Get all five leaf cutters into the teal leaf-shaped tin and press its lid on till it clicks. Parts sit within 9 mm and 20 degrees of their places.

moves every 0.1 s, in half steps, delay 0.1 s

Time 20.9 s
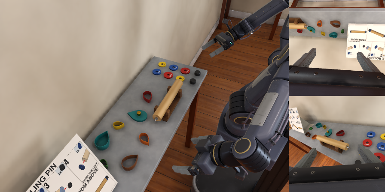C544 R573695531415547474486526595110e669608527 L524674363440567544443503418110e603608396

hold
B503500506
B512502520
B522504537
L495500503 B530506552
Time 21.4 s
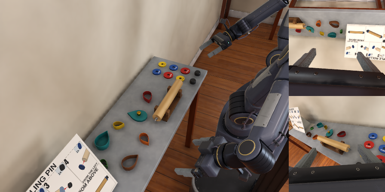C544 R565694529417546470480526594110e661608531 L526674359437566540448503415110e603608397

R495502503 B534507559
B533506556
B528505548
B519504534
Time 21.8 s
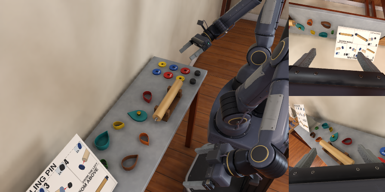C544 R540695524423547456465526590110e635608541 L530674349432567529463503407110e600608399

B508502514
hold
L504498500
hold
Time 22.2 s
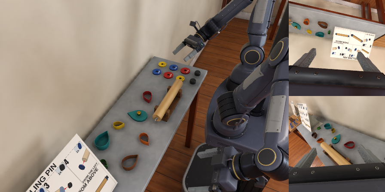C544 R537694522424547454462526589110e631608542 L531674347431567528465503406110e599608399

hold
hold
hold
hold
L494502509493506491466
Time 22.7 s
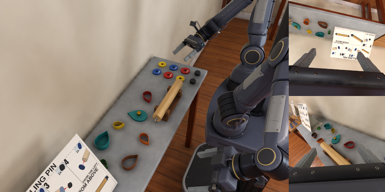C544 R536695522424547454463526589110e631608542 L531674347431567528465503406110e599608399

L486504518484514481500
L473506534472524467500
L461508549461536458500
L448508561448550458500
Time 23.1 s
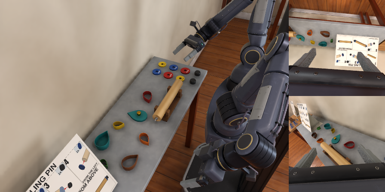C544 R536695522424547454463526589110e631608542 L525676354453585523449495414097e595606403

L439508566440560461500
L432518567440562474500
L427534568443564486500
L422558570449566497500
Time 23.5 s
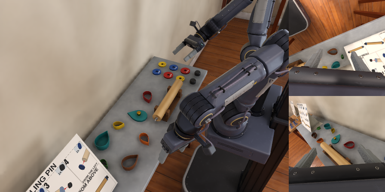C544 R536695522424547454463526589110e631608542 L510680368478597496414479453076e592606403

L420580571459568505500
L421594574471568508500
L422602576475570507500
L421604578475570503500
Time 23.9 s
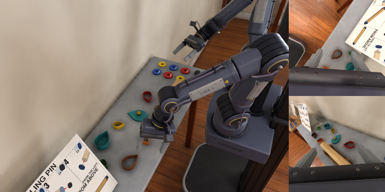C544 R536695522424547454463526589110e631608542 L490703386468593485406470515076e578606399

L424604577474568496500
L429604570470558490500
L436606563464550488500
L451596543463536491500
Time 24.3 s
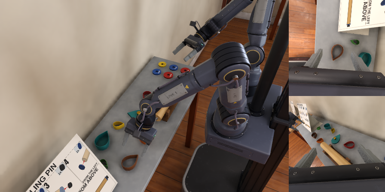C544 R536695522424547454463526589110e631608542 L477723400467592478417483554076e549613398

L468586526464522494500
L485560509471508497500
L496538499482502497500
L501516496
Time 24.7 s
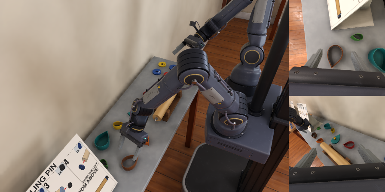C544 R536695522424547454463526589110e631608542 L472737403468587463423499564076e530621406

L501504496
hold
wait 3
L503498497
hold
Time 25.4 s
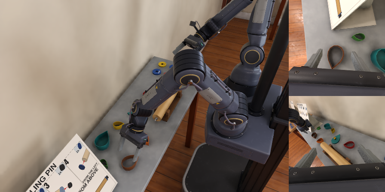C544 R536695522424547454463526589110e631608542 L472738403468587462423500564076e530622406

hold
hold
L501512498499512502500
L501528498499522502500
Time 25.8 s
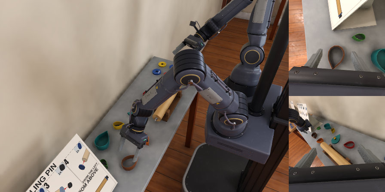C544 R536695522424547454463526589110e631608542 L472739403466587463426500567076e529622406

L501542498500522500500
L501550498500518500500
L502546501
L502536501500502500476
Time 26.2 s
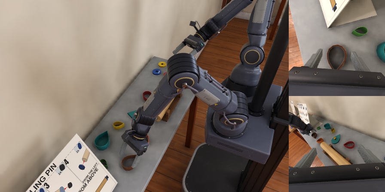C544 R536695522424547454463526589110e631608542 L471749402462587467435500576076e523627407

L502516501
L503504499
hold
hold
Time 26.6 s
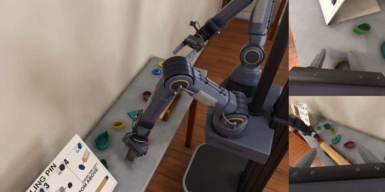C544 R536695522424547454463526589110e631608542 L471751402462587467434500576052e521629407

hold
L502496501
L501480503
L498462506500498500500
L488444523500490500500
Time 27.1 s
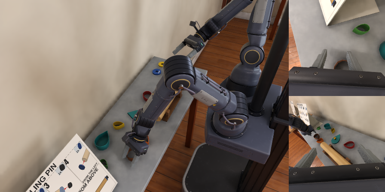C544 R536695522424547454463526589110e631608542 L471748403462587467434500575052e524626407

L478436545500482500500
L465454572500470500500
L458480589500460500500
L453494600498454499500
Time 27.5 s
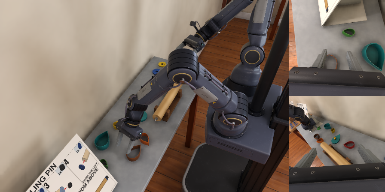C544 R536695522424547454463526589110e631608542 L464738417470587460419500559052e522626414

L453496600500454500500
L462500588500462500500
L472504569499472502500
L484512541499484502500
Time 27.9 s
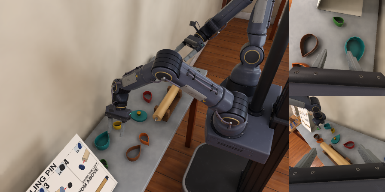C544 R536695522424547454463526589110e631608542 L455739436484587453406500534052e513636429

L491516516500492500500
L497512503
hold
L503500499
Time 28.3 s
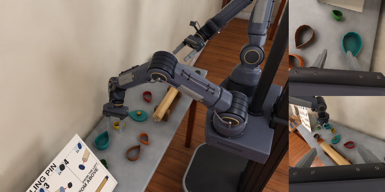C544 R536695522424547454463526589110e631608541 L454741438485587452405501530052e511640431

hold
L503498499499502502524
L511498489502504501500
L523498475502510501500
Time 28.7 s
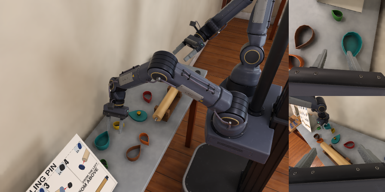C544 R536695522424547454463526589110e631608542 L455741438484587453405500532054e511639430

L541498452502518501500
L561498434501528498500
L572498423501534498500e546448439
L573500420503534499500
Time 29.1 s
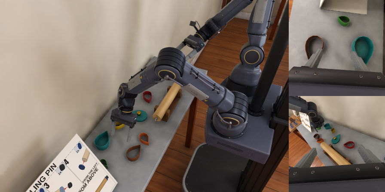C544 R536695522424547454462526589110e631608542 L468741423474587458415500552076e519629420

L561502434503528499500
L548504450501520498500
L528512473501510498500
L511518489500504500500
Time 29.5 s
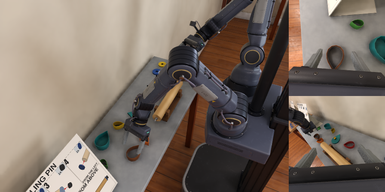C544 R536695522424547454463526589110e631608542 L476743414470588463422500563076e526623413

L503514497
hold
hold
hold
L500506504
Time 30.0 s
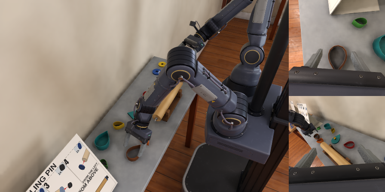C544 R536695522424547454463526589110e631608542 L477745413470588463422500563076e525624414

L497514507499498502500
L498520506
L500522500
L503522499
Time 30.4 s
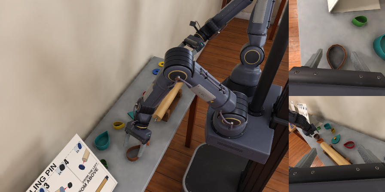C544 R536695522424547454463526589110e631608542 L476748415470587462422500562076e521627416

L503516499
L502508501
hold
hold
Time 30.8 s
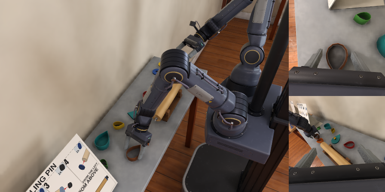C544 R536695522424547454463526589110e631608542 L476751414469587462422500562076e520629417

L502498501500500500476
hold
hold
hold
hold
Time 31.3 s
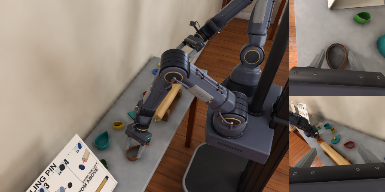C544 R536695522424547454463526589110e631608542 L476751414470587462422500562059e520629417

hold
L501496498500500500492
L500484500
L499470504
L488450514500494500500
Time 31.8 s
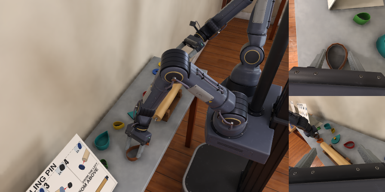C544 R536695522424547454463526589110e631608542 L476749415470587462422500562059e522627416

L474438526500488500500
L458452546500480500500
L445474562498472499500
L436488573498468499500
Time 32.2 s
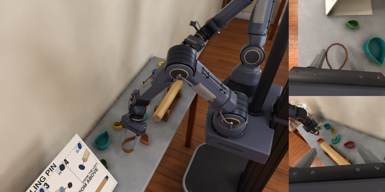C544 R536695522424547454463526589110e631608542 L468739422474587459415500553059e521627420

L439496570500470500500e453550546
L448500559501474503500
L462506541501482503500
L477512525499490502500
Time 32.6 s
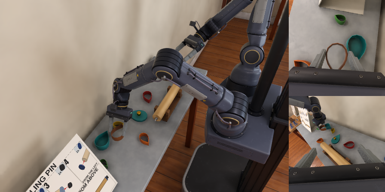C544 R536695522424547454463526589110e631608542 L455739437485587454405500532059e513637429

L492516510500496500500
L499510504
hold
hold
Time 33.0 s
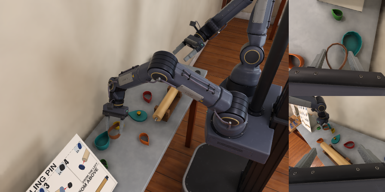C544 R536695522424547454463526589110e631608541 L454741439486587454405500530059e511639431

hold
L489498491
L473498482
L449500471500502500500
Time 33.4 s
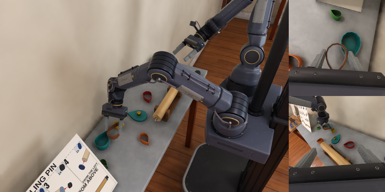C544 R536695522424547454463526589110e631608542 L451741437486587454405500530059e510641430

L435502463499504502500
L442504466501504503500
L461506478
L480506490
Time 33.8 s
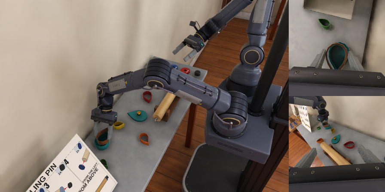C544 R536695522424547454463526589110e631608541 L439742431484588455405500532059e506647428

L497506497
L502506501
L502512501
L503516499
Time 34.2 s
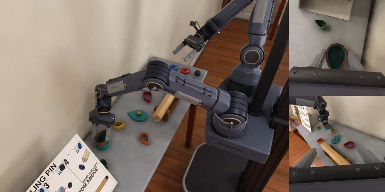C544 R536695522424547454463526589110e631608541 L438744431484588454405499533059e506648429

L503518497
L503512499
L502508501
hold
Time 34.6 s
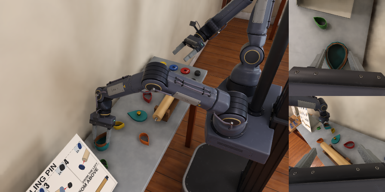C544 R536695522424547454463526589110e631608542 L438748430484588454405500533059e505650429

hold
hold
hold
L502498501500500500514
L502498501500500500509
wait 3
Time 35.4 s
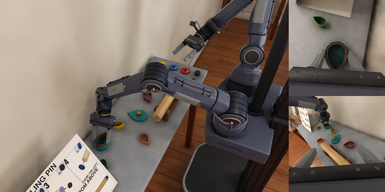C544 R536695522424547454463526589110e631608541 L438748430484588454405500533066e505650429

L501500498
L501498498
L503486499
L503476503502504501500e506486490
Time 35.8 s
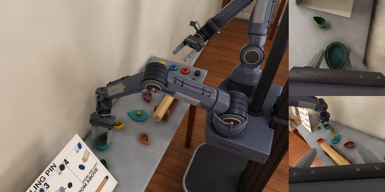C544 R536695522424547454463526589110e631608541 L438747430484588454405500533068e505649429

L510480517507518505500e514472482
L519492533514534508500
L533496563518558509500
L547498588519580512500
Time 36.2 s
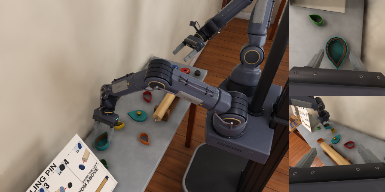C544 R536695522424547454463526589110e632608541 L442744438469590468417491556068e510640424

L558498601517592511500
L567498607512596507500e528464485
L569498607500592504500e517480496
L571498608491592505500
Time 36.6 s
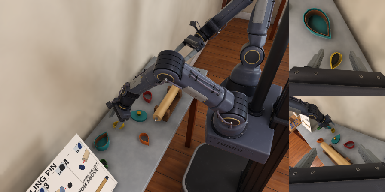C544 R536695522424547454463526589110e631608542 L455744461454589503473482595068e516632422

L570498604485588505500
L575498603481590505500
L576500602479588504500
L574500601479588504500
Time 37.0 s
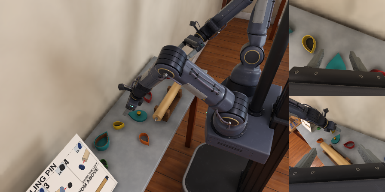C544 R536695522424547454463526589110e631608541 L471744484459589521539496592068e517631428

L573500598482588501500
L577502598484590498500
L573500587487586495500e457554494
L566500578491580490500
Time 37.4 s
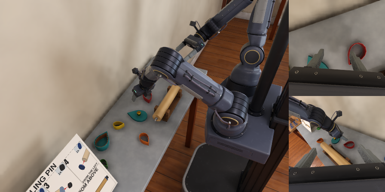C544 R536695522424547454463526589110e631608542 L488744507481593532590504543068e512638430

L547500554496558490500
L532500534497538492500
L516498515500518496500
L505498504
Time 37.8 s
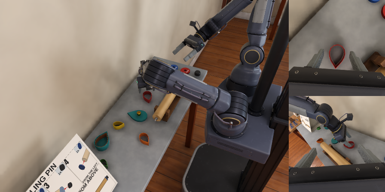C544 R536695522424547454463526589110e631608542 L494745513494594533598500520068e506647429

L501498498500500500500
hold
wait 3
L501506498
L501516498499502502500
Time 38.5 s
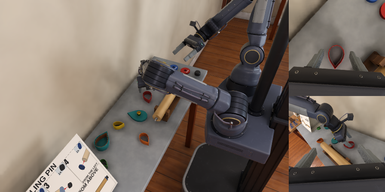C544 R536695522424547454463526589110e631608542 L494745513494594533598500520068e506647429

L503522499
L503524499
L503522499
L501516498500500500476
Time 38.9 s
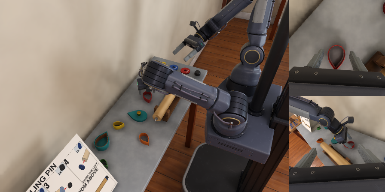C544 R536695522424547454463526589110e631608542 L494750513493594532598500519068e505649431

L501508498
hold
hold
hold
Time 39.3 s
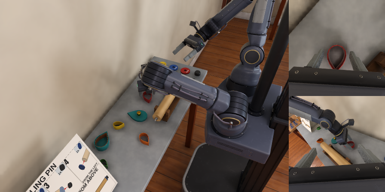C544 R536695522424547454463526589110e631608542 L493752513493594532598500519052e505650432

hold
L503496499
L501480498502498501492
L496462494501492503500
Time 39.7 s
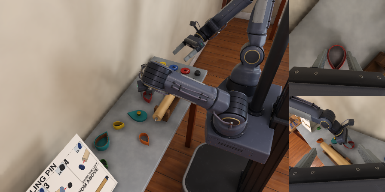C544 R536695522424547454463526589110e631608542 L494751513493594532598500519051e505649431

L480444475501476507500
L464438455504456510500e540432475
L446454431506434511500e547432480
L431478410511418509500e549438492
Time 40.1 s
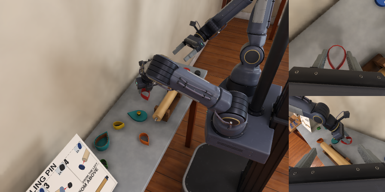C544 R536695522424547454463526589110e631608542 L488740506480593532590505543051e514635427

L424492398517410505500e540454492
L423496396522410500500e527470487
L424496394524408494500e516482481
L428498396525410491500e506492474
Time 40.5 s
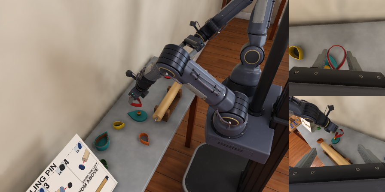C544 R536695522424547454463526589110e631608542 L471738484460589523544497590051e520628424

L429498394527410492500e501500470
L429498394527410492500
L429500392523410490500
L430500390518410488500
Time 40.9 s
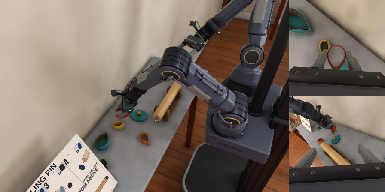C544 R536695522424547454463526589110e631608541 L455738461454588511478477595051e520629417

L433500387507406483500
L439500394497408480500
L451502407488416476500e456554513
L466504428483434474500
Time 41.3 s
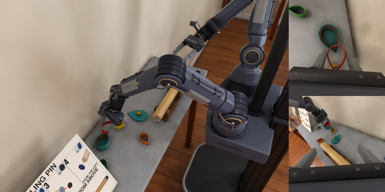C544 R536695522424547454463526589110e631608541 L440739436471594483416484552051e513637417

L484510455482456475500
L497516481485480483500
L503512493
hold
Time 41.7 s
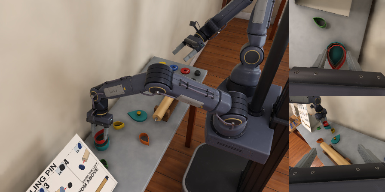C544 R536695522424547454463526589110e632608541 L438742429489594469406500533051e507646421

L503496499500500500500
L500498500
hold
hold
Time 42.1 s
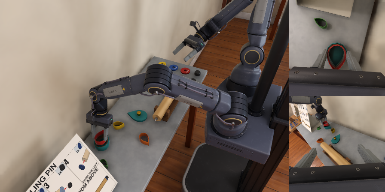C544 R536695522424547454463526589110e632608541 L438741429489594468406500533051e506646421

L502502501
L502508501
L502514501
L503516499
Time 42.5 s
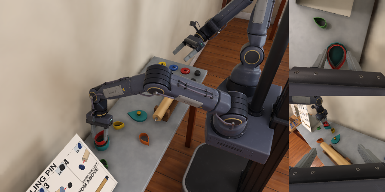C544 R536695522424547454463526589110e632608541 L438743430489594468406501533051e506647422

L503518499
L502518501
L502514501
L502508501
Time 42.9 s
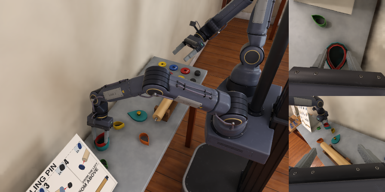C544 R536695522424547454463526589110e632608541 L438747430489594468406501533051e505649422

L503504499
hold
hold
hold
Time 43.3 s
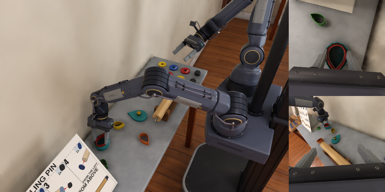C544 R536695522424547454463526589110e632608541 L438748430490594468406501533051e505650422

L502498501500500500515
L502498501500500500509
hold
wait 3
L503488499
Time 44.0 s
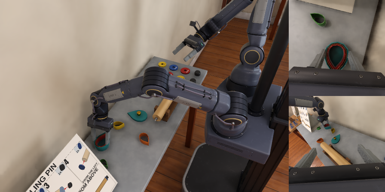C544 R536695522424547454463526589110e632608541 L438748430490594468406501533060e505650423

L503472499499502502500
L506450500502512505500
L514434503507530509500
L527436507507554514500
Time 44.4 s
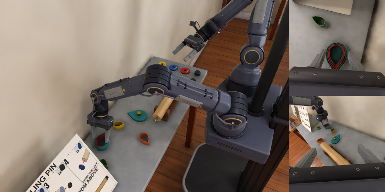C544 R536695522424547454463526589110e632608541 L439741430485594470408498540060e510641419

L544462509506578517500e563426441
L561482514500594517500e565434440
L576492515494596515500e560446453
L587498515487596510500e558456463
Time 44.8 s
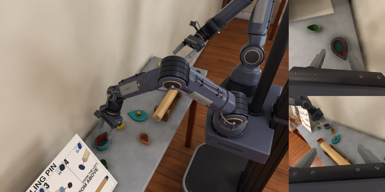C544 R536695522424547454462526589110e631608542 L449733432461591489448488585060e524626408

L592500513479594504500e551466469
L595500515476594501500
L594498512477592499500
L586502511482588497500
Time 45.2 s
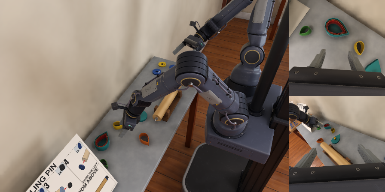C544 R536695522424547454463526589110e631608542 L468733435456590506517502599060e535619401

L569504511489578496500
L558508511495572496500
L550524509501566496500
L544546509509560495500
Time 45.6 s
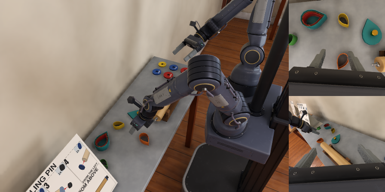C544 R536695522424547454463526589110e631608542 L483735438466591523568507573060e539621390

L529548507512542496500
L514538503512520498500
L506522502507506499500
L504508501
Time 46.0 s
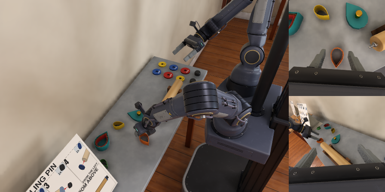C544 R536695522424547454463526589110e631608542 L488744439476590537584501554060e534632379

hold
hold
L503506497
L505514498
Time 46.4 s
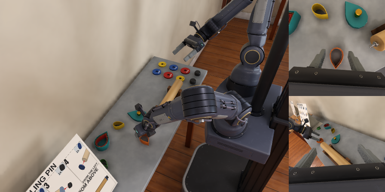C544 R536695522424547454463526589110e631608542 L488745439476590537584500554060e534632379

L504520500
L502522501
L503520499
L503516499499498502476
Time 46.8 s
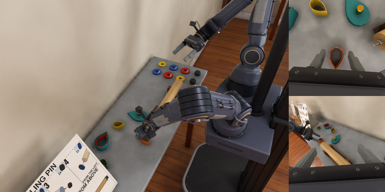C544 R536695522424547454463526589110e631608542 L488750439476590537585500553060e530634381

hold
L502500501500500500500
hold
hold
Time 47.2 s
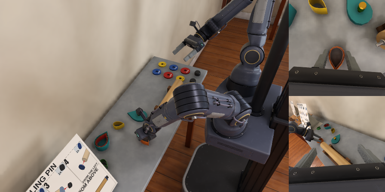C544 R536695522424547454463526589110e631608542 L488751439476590537584501554043e529634382

hold
L502496501500500500492
L500482500
L498464499500496500500
L488442497500480500500
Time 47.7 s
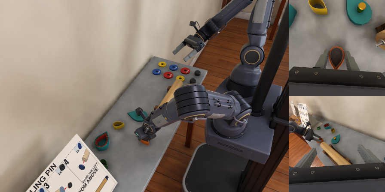C544 R536695522424547454463526589110e631608542 L488749439476590537584500554043e532632381

L475424497500462500500
L459418494500442500500e545432559
L445422491500426500500e537438575
L434432488499420502500e521454575
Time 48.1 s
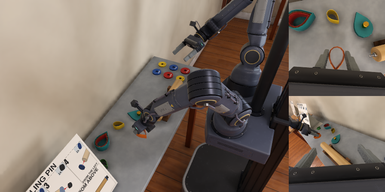C544 R536695522424547454463526589110e631608542 L481733438465590527561500579043e541619392

L430450487499420502500
L427468484500418500500
L421484483500412500500
L416494483499406502500
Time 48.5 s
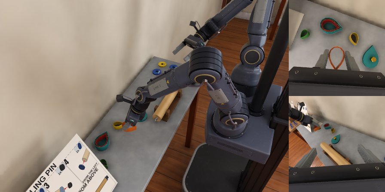C544 R536695522424547454463526589110e631608542 L465724435456590502505500600043e537617405

L416498483499402502500
L421508483499404502500e423552564
L428526486499404502500e416570565
L441548487500410500500
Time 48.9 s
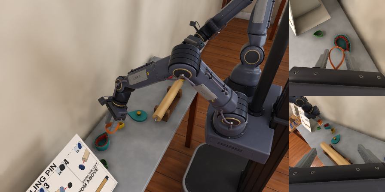C544 R536695522424547454463526589110e631608542 L447725431466590472437501578043e520628419

L455566493500422500500
L473570493499442502500
L486552497499468502500
L496530499500486500500
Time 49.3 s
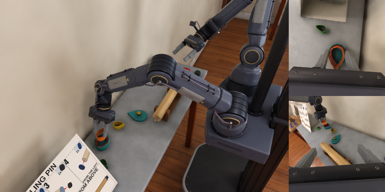C544 R536695522424547454463526589110e631608541 L438739429485589458407501536043e508644429

L500512500
hold
hold
L503504499
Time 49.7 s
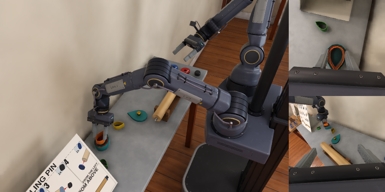C544 R536695522424547454463526589110e631608541 L438741429486589457406501533043e507646430

L503508499
L503512499
L503516499
L503518499
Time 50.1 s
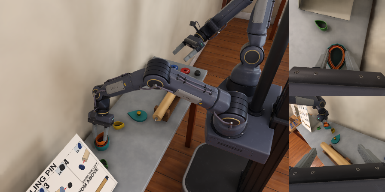C544 R536695522424547454463526589110e631608542 L438744429486589457406501533043e506647430

L503518499
L503514499
L501510498
hold
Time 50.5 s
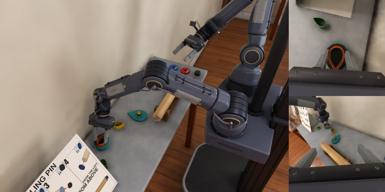C544 R536695522424547454463526589110e631608542 L438748429486589457406501533043e505649430

L502500501
L502498501
hold
L503498499499500502514
L503498499499500502509
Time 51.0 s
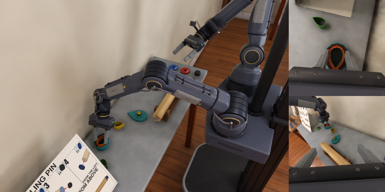C544 R536695522424547454463526589110e631608542 L438748429486589457406501533043e505649431

hold
hold
hold
hold
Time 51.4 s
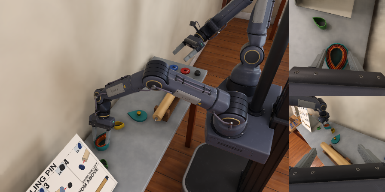C544 R536695522424547454463526589110e631608542 L438748429485589457406500533053e505649431

L502496501
L502488501
L502480501502502501500
L507482509500512500500
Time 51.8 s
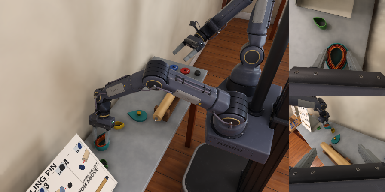C544 R536695522424547454463526589110e631608542 L438746429485589457406500533052e506647430

L513490522498528499500
L522496541497548501500e520468499
L531498556497566503500e526458500
L540496572497580503500e532454506
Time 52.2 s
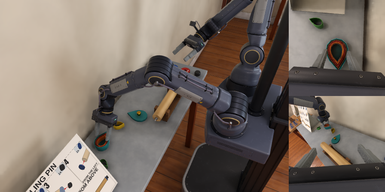C544 R536695522424547454463526589110e631608541 L441745436474589462418501557052e510640430

L544496583499584504500e533456509
L544498578499580504500e526466504
L538498567499572504500
L527500545499552502500
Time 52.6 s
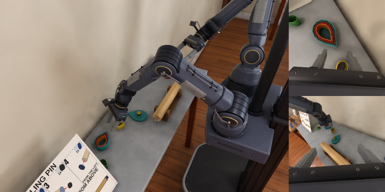C544 R536695522424547454463526589110e631608542 L450744453453587483467501594052e517632432

L516500526501530503500
L508498512502514501500
L503498503500504500500
hold
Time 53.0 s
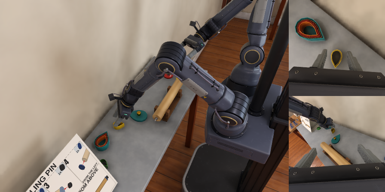C544 R536695522424547454463526589110e631608542 L453744458450586493487500599052e518631432

hold
L504506500502502501500
L506514500502506501500
L504520500
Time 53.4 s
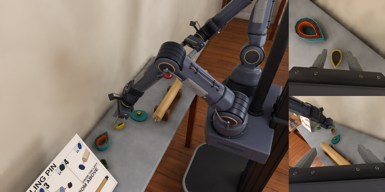C544 R536695522424547454463526589110e631608542 L453746458450586494488500599052e517631432

L501522498
L500522500
L502518501500500500476
hold
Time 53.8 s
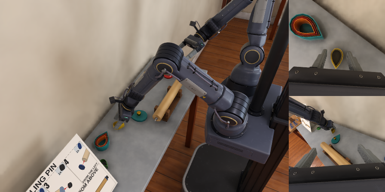C544 R536695522424547454463526589110e631608542 L453751458450586495489500599052e515634435

hold
L501498498
hold
hold
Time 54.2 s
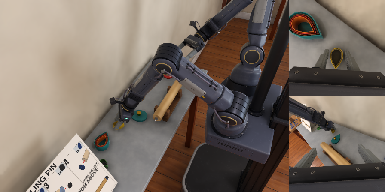C544 R536695522424547454463526589110e631608542 L453751458450586495489500599035e515634435

L503496499
L501482496
L498466495499494502492
L490446481499478502500
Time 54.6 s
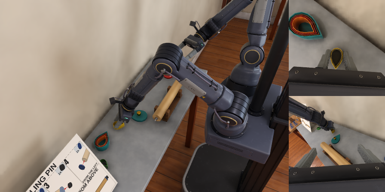C544 R536695522424547454463526589110e631608542 L453749458450586494489500599035e517632433

L482436465500460500500
L469454442501438498500
L460476423500418500500
L456494416500410500500
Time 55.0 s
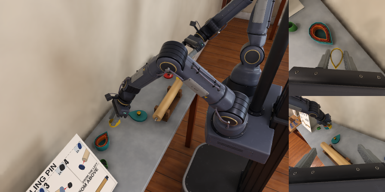C544 R536695522424547454463526589110e631608542 L448738448455586477454500589035e517632431

L456498416499408502500e458554507
L467500431497424501500
L478502448498440499500
L488510471500462500500
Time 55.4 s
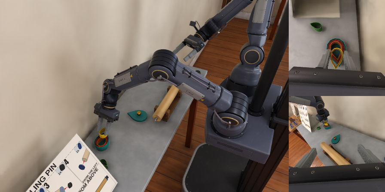C544 R536695522424547454463526589110e631608542 L439738432478586454411501545035e509642432

L494518487499484502500
L500512496499496502500
L501502498
hold
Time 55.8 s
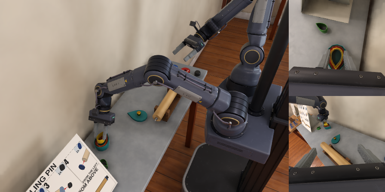C544 R536695522424547454463526589110e631608542 L438741430483586452406500533035e507646433

L501498498500500500500
hold
hold
L503502499
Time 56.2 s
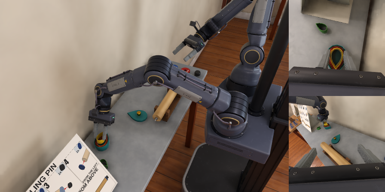C544 R536695522424547454463526589110e631608542 L438741429483586452406500533035e507646433

L503508499
L501514498
L501516498
L503518499
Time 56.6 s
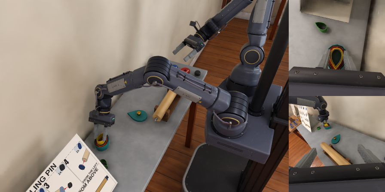C544 R536695522424547454463526589110e631608542 L438744429483586452406500533035e506647434

L503516499
L503514499
L502510501
L502504501
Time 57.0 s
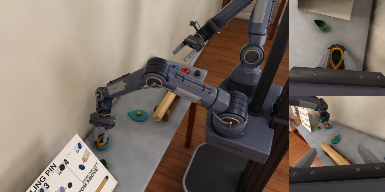C544 R536695522424547454463526589110e631608542 L438748429483586452406500533035e506649434

hold
hold
L503498499500500500528
hold
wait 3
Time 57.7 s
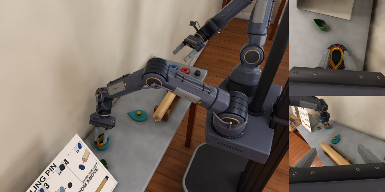C544 R536695522424547454463526589110e631608542 L438748429483586452406500533043e505649434

hold
hold
hold
L502492501
L502482501
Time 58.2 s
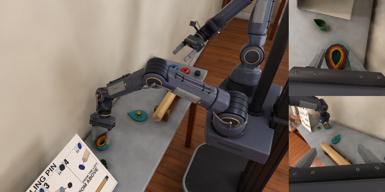C544 R536695522424547454463526589110e631608542 L438748429483586452406500533063e506649434

L504478491503504499500
L506486474503510499500
L509496450503520499500
L515500424504530500500
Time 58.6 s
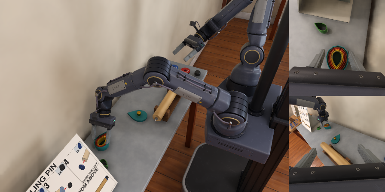C544 R536695522424547454463526589110e631608542 L439745426481587454408501538063e508644429

L519498409505536498500
L521498405505540498500
L517498425503532497500e521478431
L512498449503522497500
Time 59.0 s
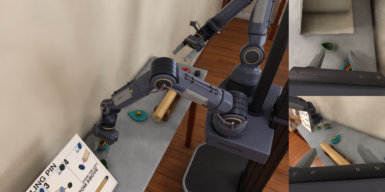C544 R536695522424547454463526589110e631608542 L443745407471588463421500562063e513636414

L507498473503512499500
hold
hold
hold
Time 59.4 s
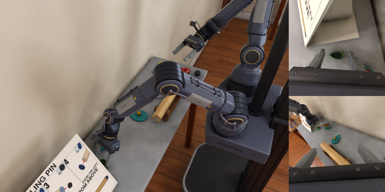C544 R536695522424547454463526589110e631608542 L443745402469589467426500568063e514636410

L504506500500502500500
L506514500
L504522500500502500500
L502524501
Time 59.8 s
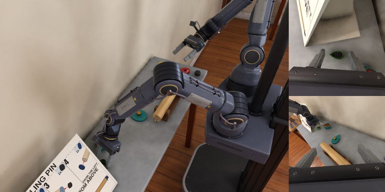C544 R536695522424547454463526589110e631608542 L444748402469589467427500569063e513637411

L503520499
L502516501500500500476
L502508501
hold
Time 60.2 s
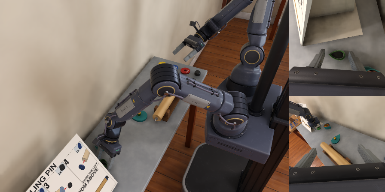C544 R536695522424547454463526589110e631608542 L444752402469589467427500569063e512639412

hold
hold
hold
L502496501
L502482501500500500492
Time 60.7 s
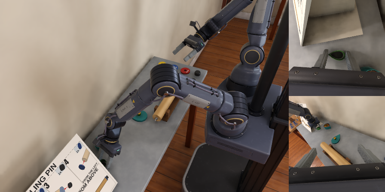C544 R536695522424547454463526589110e631608542 L444752402469589467427500569045e512639412

L506468502500498500500
L520468510500488500500
L539480522500478500500
L560488537499464502500
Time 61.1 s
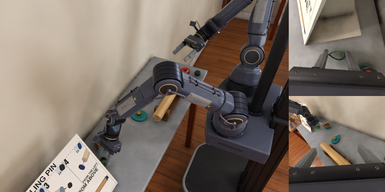C544 R536695522424547454463526589110e631608542 L447746403471589465423500564045e515634414

L578496547498454499500
L573506544498458499500
L553518530500470500500
L530526516500484500500
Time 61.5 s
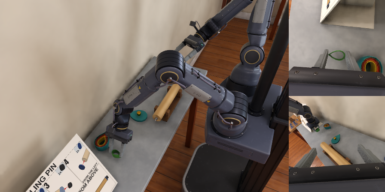C544 R536695522424547454463526589110e631608542 L461747412482589458408500539045e516632423

L511526504501494498500e485518505
L504518501e488514497
hold
hold
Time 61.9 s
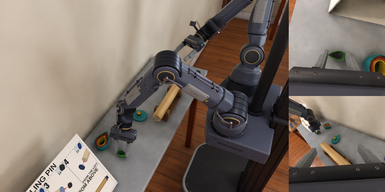C544 R536695522424547454463526589110e631608542 L463752414485589457406501534045e514635424

hold
L501498498499500502514
L501498498499500502509
hold
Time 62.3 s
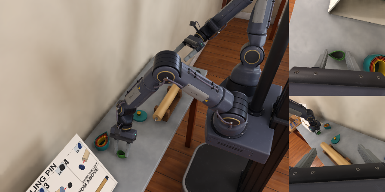C544 R536695522424547454463526589110e631608542 L463752414484589457406500535045e514634424

hold
hold
hold
L502496501
L502484501
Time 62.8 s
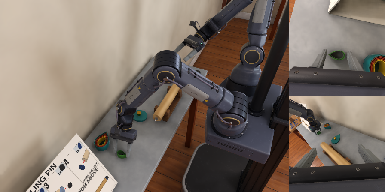C544 R536695522424547454463526589110e631608542 L463751414484589457406500535054e514634424

L502468501500502500500
L501448498500510500500
L498438499500522500489
L496452500500544500500
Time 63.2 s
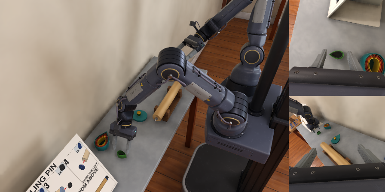C544 R536695522424547454463526589110e631608542 L463740414479589460411500546054e520628421

L495474502500564500500
L495490502500578500500
L495496502500588500500e528484451
L497500503500590500500
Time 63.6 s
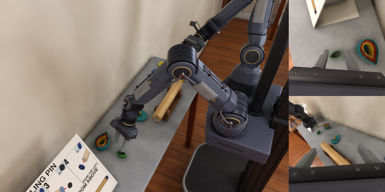C544 R536695522424547454463526589110e631608542 L461738414462589475446501584043e527623413

L496498505502588501500
L498498506502578501500
L501500503500568500500
L503504503500560500500
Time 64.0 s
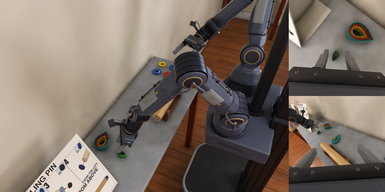C544 R536695522424547454463526589110e631608542 L461739415455589501502500600043e531623399

L501512503500554500500
L501522503500544500500
L501526503500526500500
L504524501500510500500
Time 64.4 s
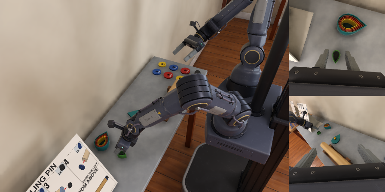C544 R536695522424547454463526589110e631608542 L461743416457589515533500594043e531630385

hold
hold
hold
hold
L500506500
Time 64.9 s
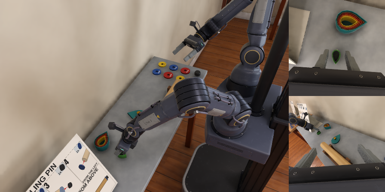C544 R536695522424547454463526589110e631608542 L461745416458589515534500594043e530631385

L500514500
L501520498
L503522499
L502522501
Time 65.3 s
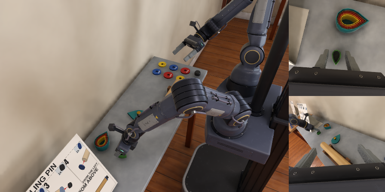C544 R536695522424547454463526589110e631608542 L461748416458589515534500594043e527633387

L502516501499500502476
L503508499
hold
hold
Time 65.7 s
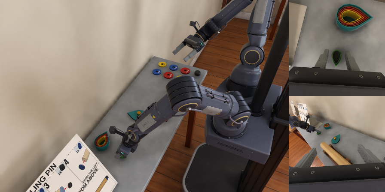C544 R536695522424547454463526589110e631608542 L461751416457589515534501594043e524633390

hold
hold
L500494500
L500480500500498500492
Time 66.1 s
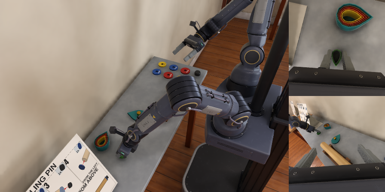C544 R536695522424547454463526589110e631608542 L461751416457589515534501594027e525633389

L499464502500492500500
L491446505500476500500e520468521
L481438510500458500500e516458552
L472456515500444500500
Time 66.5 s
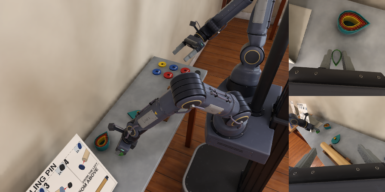C544 R536695522424547454463526589110e631608542 L459743416455589510522500598026e529627394

L468478520500434500500
L462490519500428500500
L451494526499416502500
L445498534499406502500e446540586
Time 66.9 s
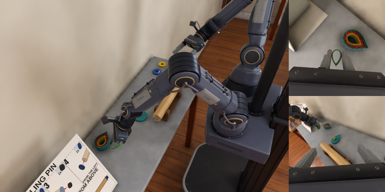C544 R536695522424547454463526589110e631608542 L451738420457589487471500596026e522626414

L449498536498404499500
L457500532500406500500
L471500525499420502500
L483504517499440502500
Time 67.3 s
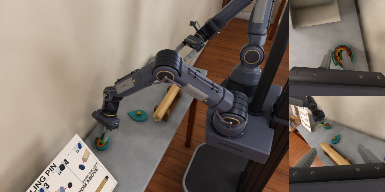C544 R536695522424547454463526589110e631608542 L440738428475589462416500555026e511639430

L490512509500464500500
L497518503500484500500
L500512500
hold
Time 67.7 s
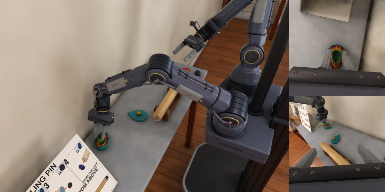C544 R536695522424547454463526589110e631608542 L438741430485589457406500533026e508645433

hold
L503502497
L503508497
L501514496
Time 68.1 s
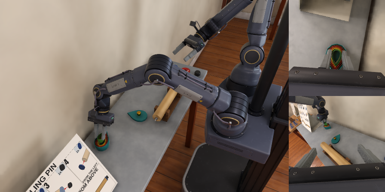C544 R536695522424547454463526589110e631608542 L438742429485589457406500533026e508645433

L501516498
L503516499
L503518499
L503516499
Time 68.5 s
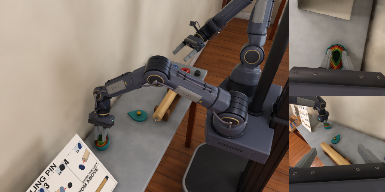C544 R536695522424547454463526589110e631608542 L438746429485589457406500533026e506647434

L502508501
L502502501
hold
hold
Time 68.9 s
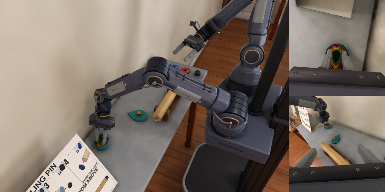C544 R536695522424547454463526589110e631608542 L438748429485589457406500533026e506648434

L503500499500500500515
L503500499500500500510
hold
hold
hold
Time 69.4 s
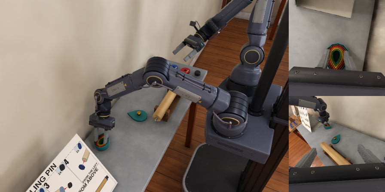C544 R536695522424547454463526589110e631608542 L438748429485589457406500533036e506648434

hold
L502490501
L502476501
L511474509504500500500
L526484526512500498500
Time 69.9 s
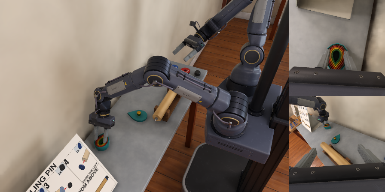C544 R536695522424547454463526589110e631608542 L439745430485589458406500533036e507645434

L547496549516500498500
L569498571520498497500e523464492
L584500586526498495500
L592500593528498494500
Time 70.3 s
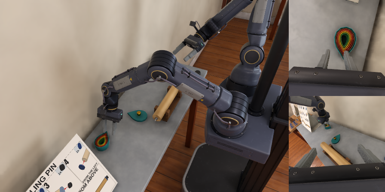C544 R536695522424547454463526589110e631608542 L452744444487595472405497532036e512638432

L595500596527498492500
L593500596526498489500
L589500590524498488500
L587498584522498487500e510490502
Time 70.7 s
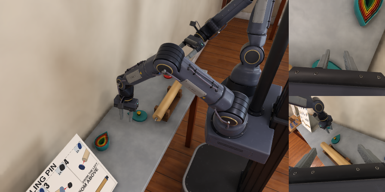C544 R536695522424547454463526589110e631608542 L474745467495600492405498530036e517632433

L571500570517498490500e504496501
L547500545511498494500
L526498526506500496500
L510498508
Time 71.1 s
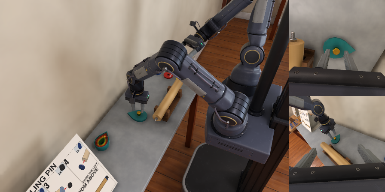C544 R536695522424547454463526589110e631608542 L483745476500600499404500529036e518630434

hold
hold
hold
hold
L501508498
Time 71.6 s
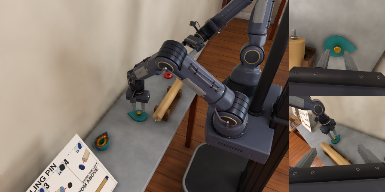C544 R536695522424547454463526589110e631608542 L483745476500600499404500530036e518631434

L499520497502502501500
L499528497
L500530500
L500528500
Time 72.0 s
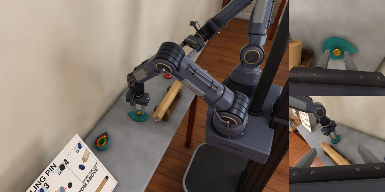C544 R536695522424547454463526589110e631608542 L483750476500600500405500530036e516634435

L501524498500500500463
L503512499
L503502499
hold
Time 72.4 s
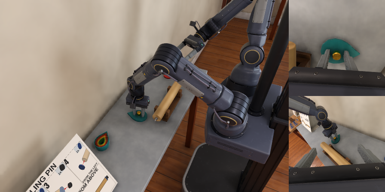C544 R536695522424547454463526589110e631608542 L483754476500600500405500530027e515635436

hold
hold
L500496500
L500482500
L497464497500504500500
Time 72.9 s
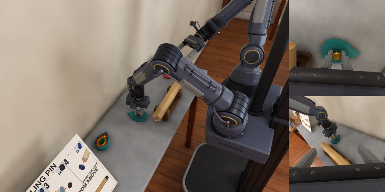C544 R536695522424547454463526589110e631608542 L482753476500600500405500530021e515635436

L483442483500520500500
L463430468500538500500
L438446449500560500500
L420470436500578500500e476526436
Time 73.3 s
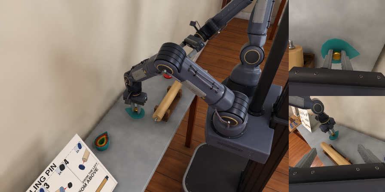C544 R536695522424547454463526589110e631608542 L477741471500600500413500549021e517631427

L407488426500590500500
L404496423500594500500
L405498425500594500500
L407498426500592500500
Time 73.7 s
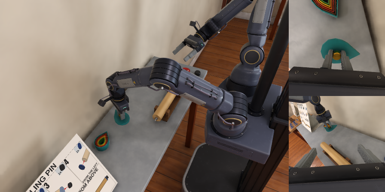C544 R536695522424547454463526589110e631608541 L457738456500600500462500592021e510641414

L412500430499588502500
L425500440499578502500
L445498454499558502500
L468498472499536502500
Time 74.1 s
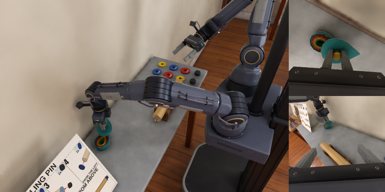C544 R536695522424547454463526589110e632608541 L439739441501600500522500598021e504652410

L486498488499518502500
L496498499500506500500
hold
L504498501
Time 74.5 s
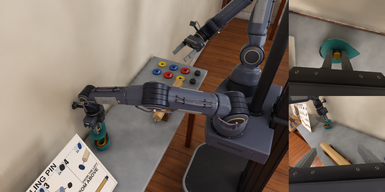C544 R536695522424547454463526589110e632608541 L435739439500600500533500594021e504654410

hold
L503498497
L507508488
L514520476
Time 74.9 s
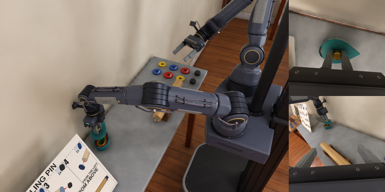C544 R536695522424547454463526589110e631608541 L436739438500600500533500594021e504654409

L517526468e506502470
L516524470
L511516483
L504508495
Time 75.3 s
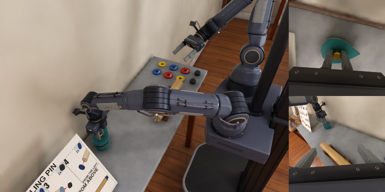C544 R536695522424547454463526589110e631608542 L439744432500600500533500594021e505654404

L503506499
L503506499
L503506499
L502504501
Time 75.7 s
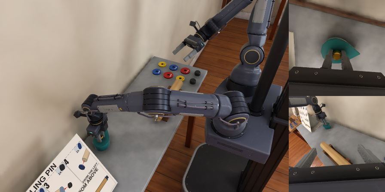C544 R536695522424547454463526589110e631608542 L439746432500600500533500594021e504655404

hold
hold
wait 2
L503502499
L503508499
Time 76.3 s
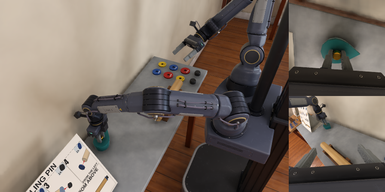C544 R536695522424547454463526589110e631608542 L439747432500600500533500594021e504655404

L502510501
L502512501500500500500
L502516501
L503520499
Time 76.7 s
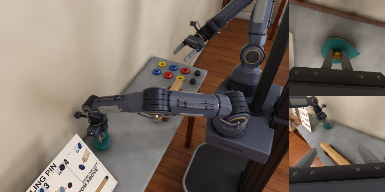C544 R536695522424547454463526589110e631608542 L439747432500600500533500594021e504656404

L503522499
L502522501
hold
hold
L502510501
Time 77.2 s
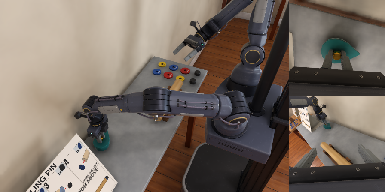C544 R537695522424547454463526589110e631608542 L439748432500600500533500594021e504656404

L503498499500500500523
L502496501
hold
hold
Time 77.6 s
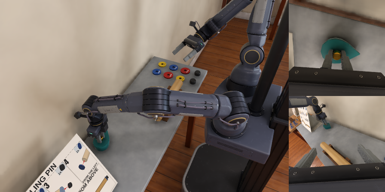C544 R536695522424547454463526589110e631608542 L438748432500600500533500594026e504655404

hold
hold
L503494499
L503480499
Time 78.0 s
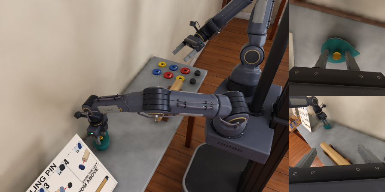C544 R536695522424547454463526589110e631608542 L439747432500600500533500594044e504655404

L503460499
L504436500500502504500
L508418501502502512500
L520422499501500524500
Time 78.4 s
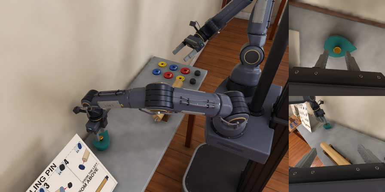C544 R536695522424547454463526589110e631608542 L439735432496600500534501594044e509647403

L529434499503498536500
L536460497503500540500e570424470
L536484497504500538500
L530494499503500531500
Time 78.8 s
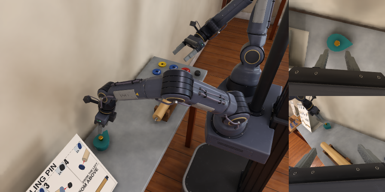C544 R536695522424547454463526589110e631608542 L446726431468595502532509594044e523630397

L519496501502500522500
L508498501
hold
L503498499500500500500
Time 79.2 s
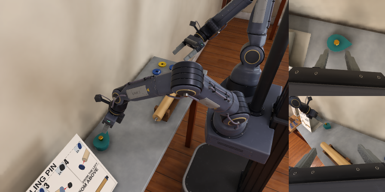C544 R536695522424547454463526589110e631608542 L448725432459591503531511594044e527626398

hold
hold
hold
hold
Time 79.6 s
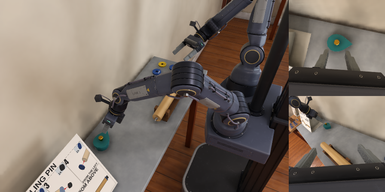C544 R536695522424547454463526589110e631608542 L448725431459591503531511594044e527626398

hold
hold
hold
hold
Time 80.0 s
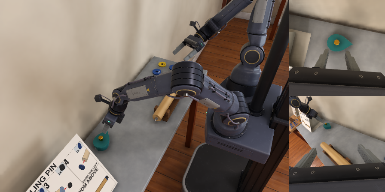C544 R536695522424547454463526589110e631608542 L448725431459591503531511594044e527626398

hold
hold
hold
hold
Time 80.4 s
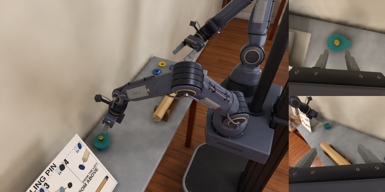C544 R536695522424547454463526589110e631608542 L448725431459591503531511594044e527626398

done
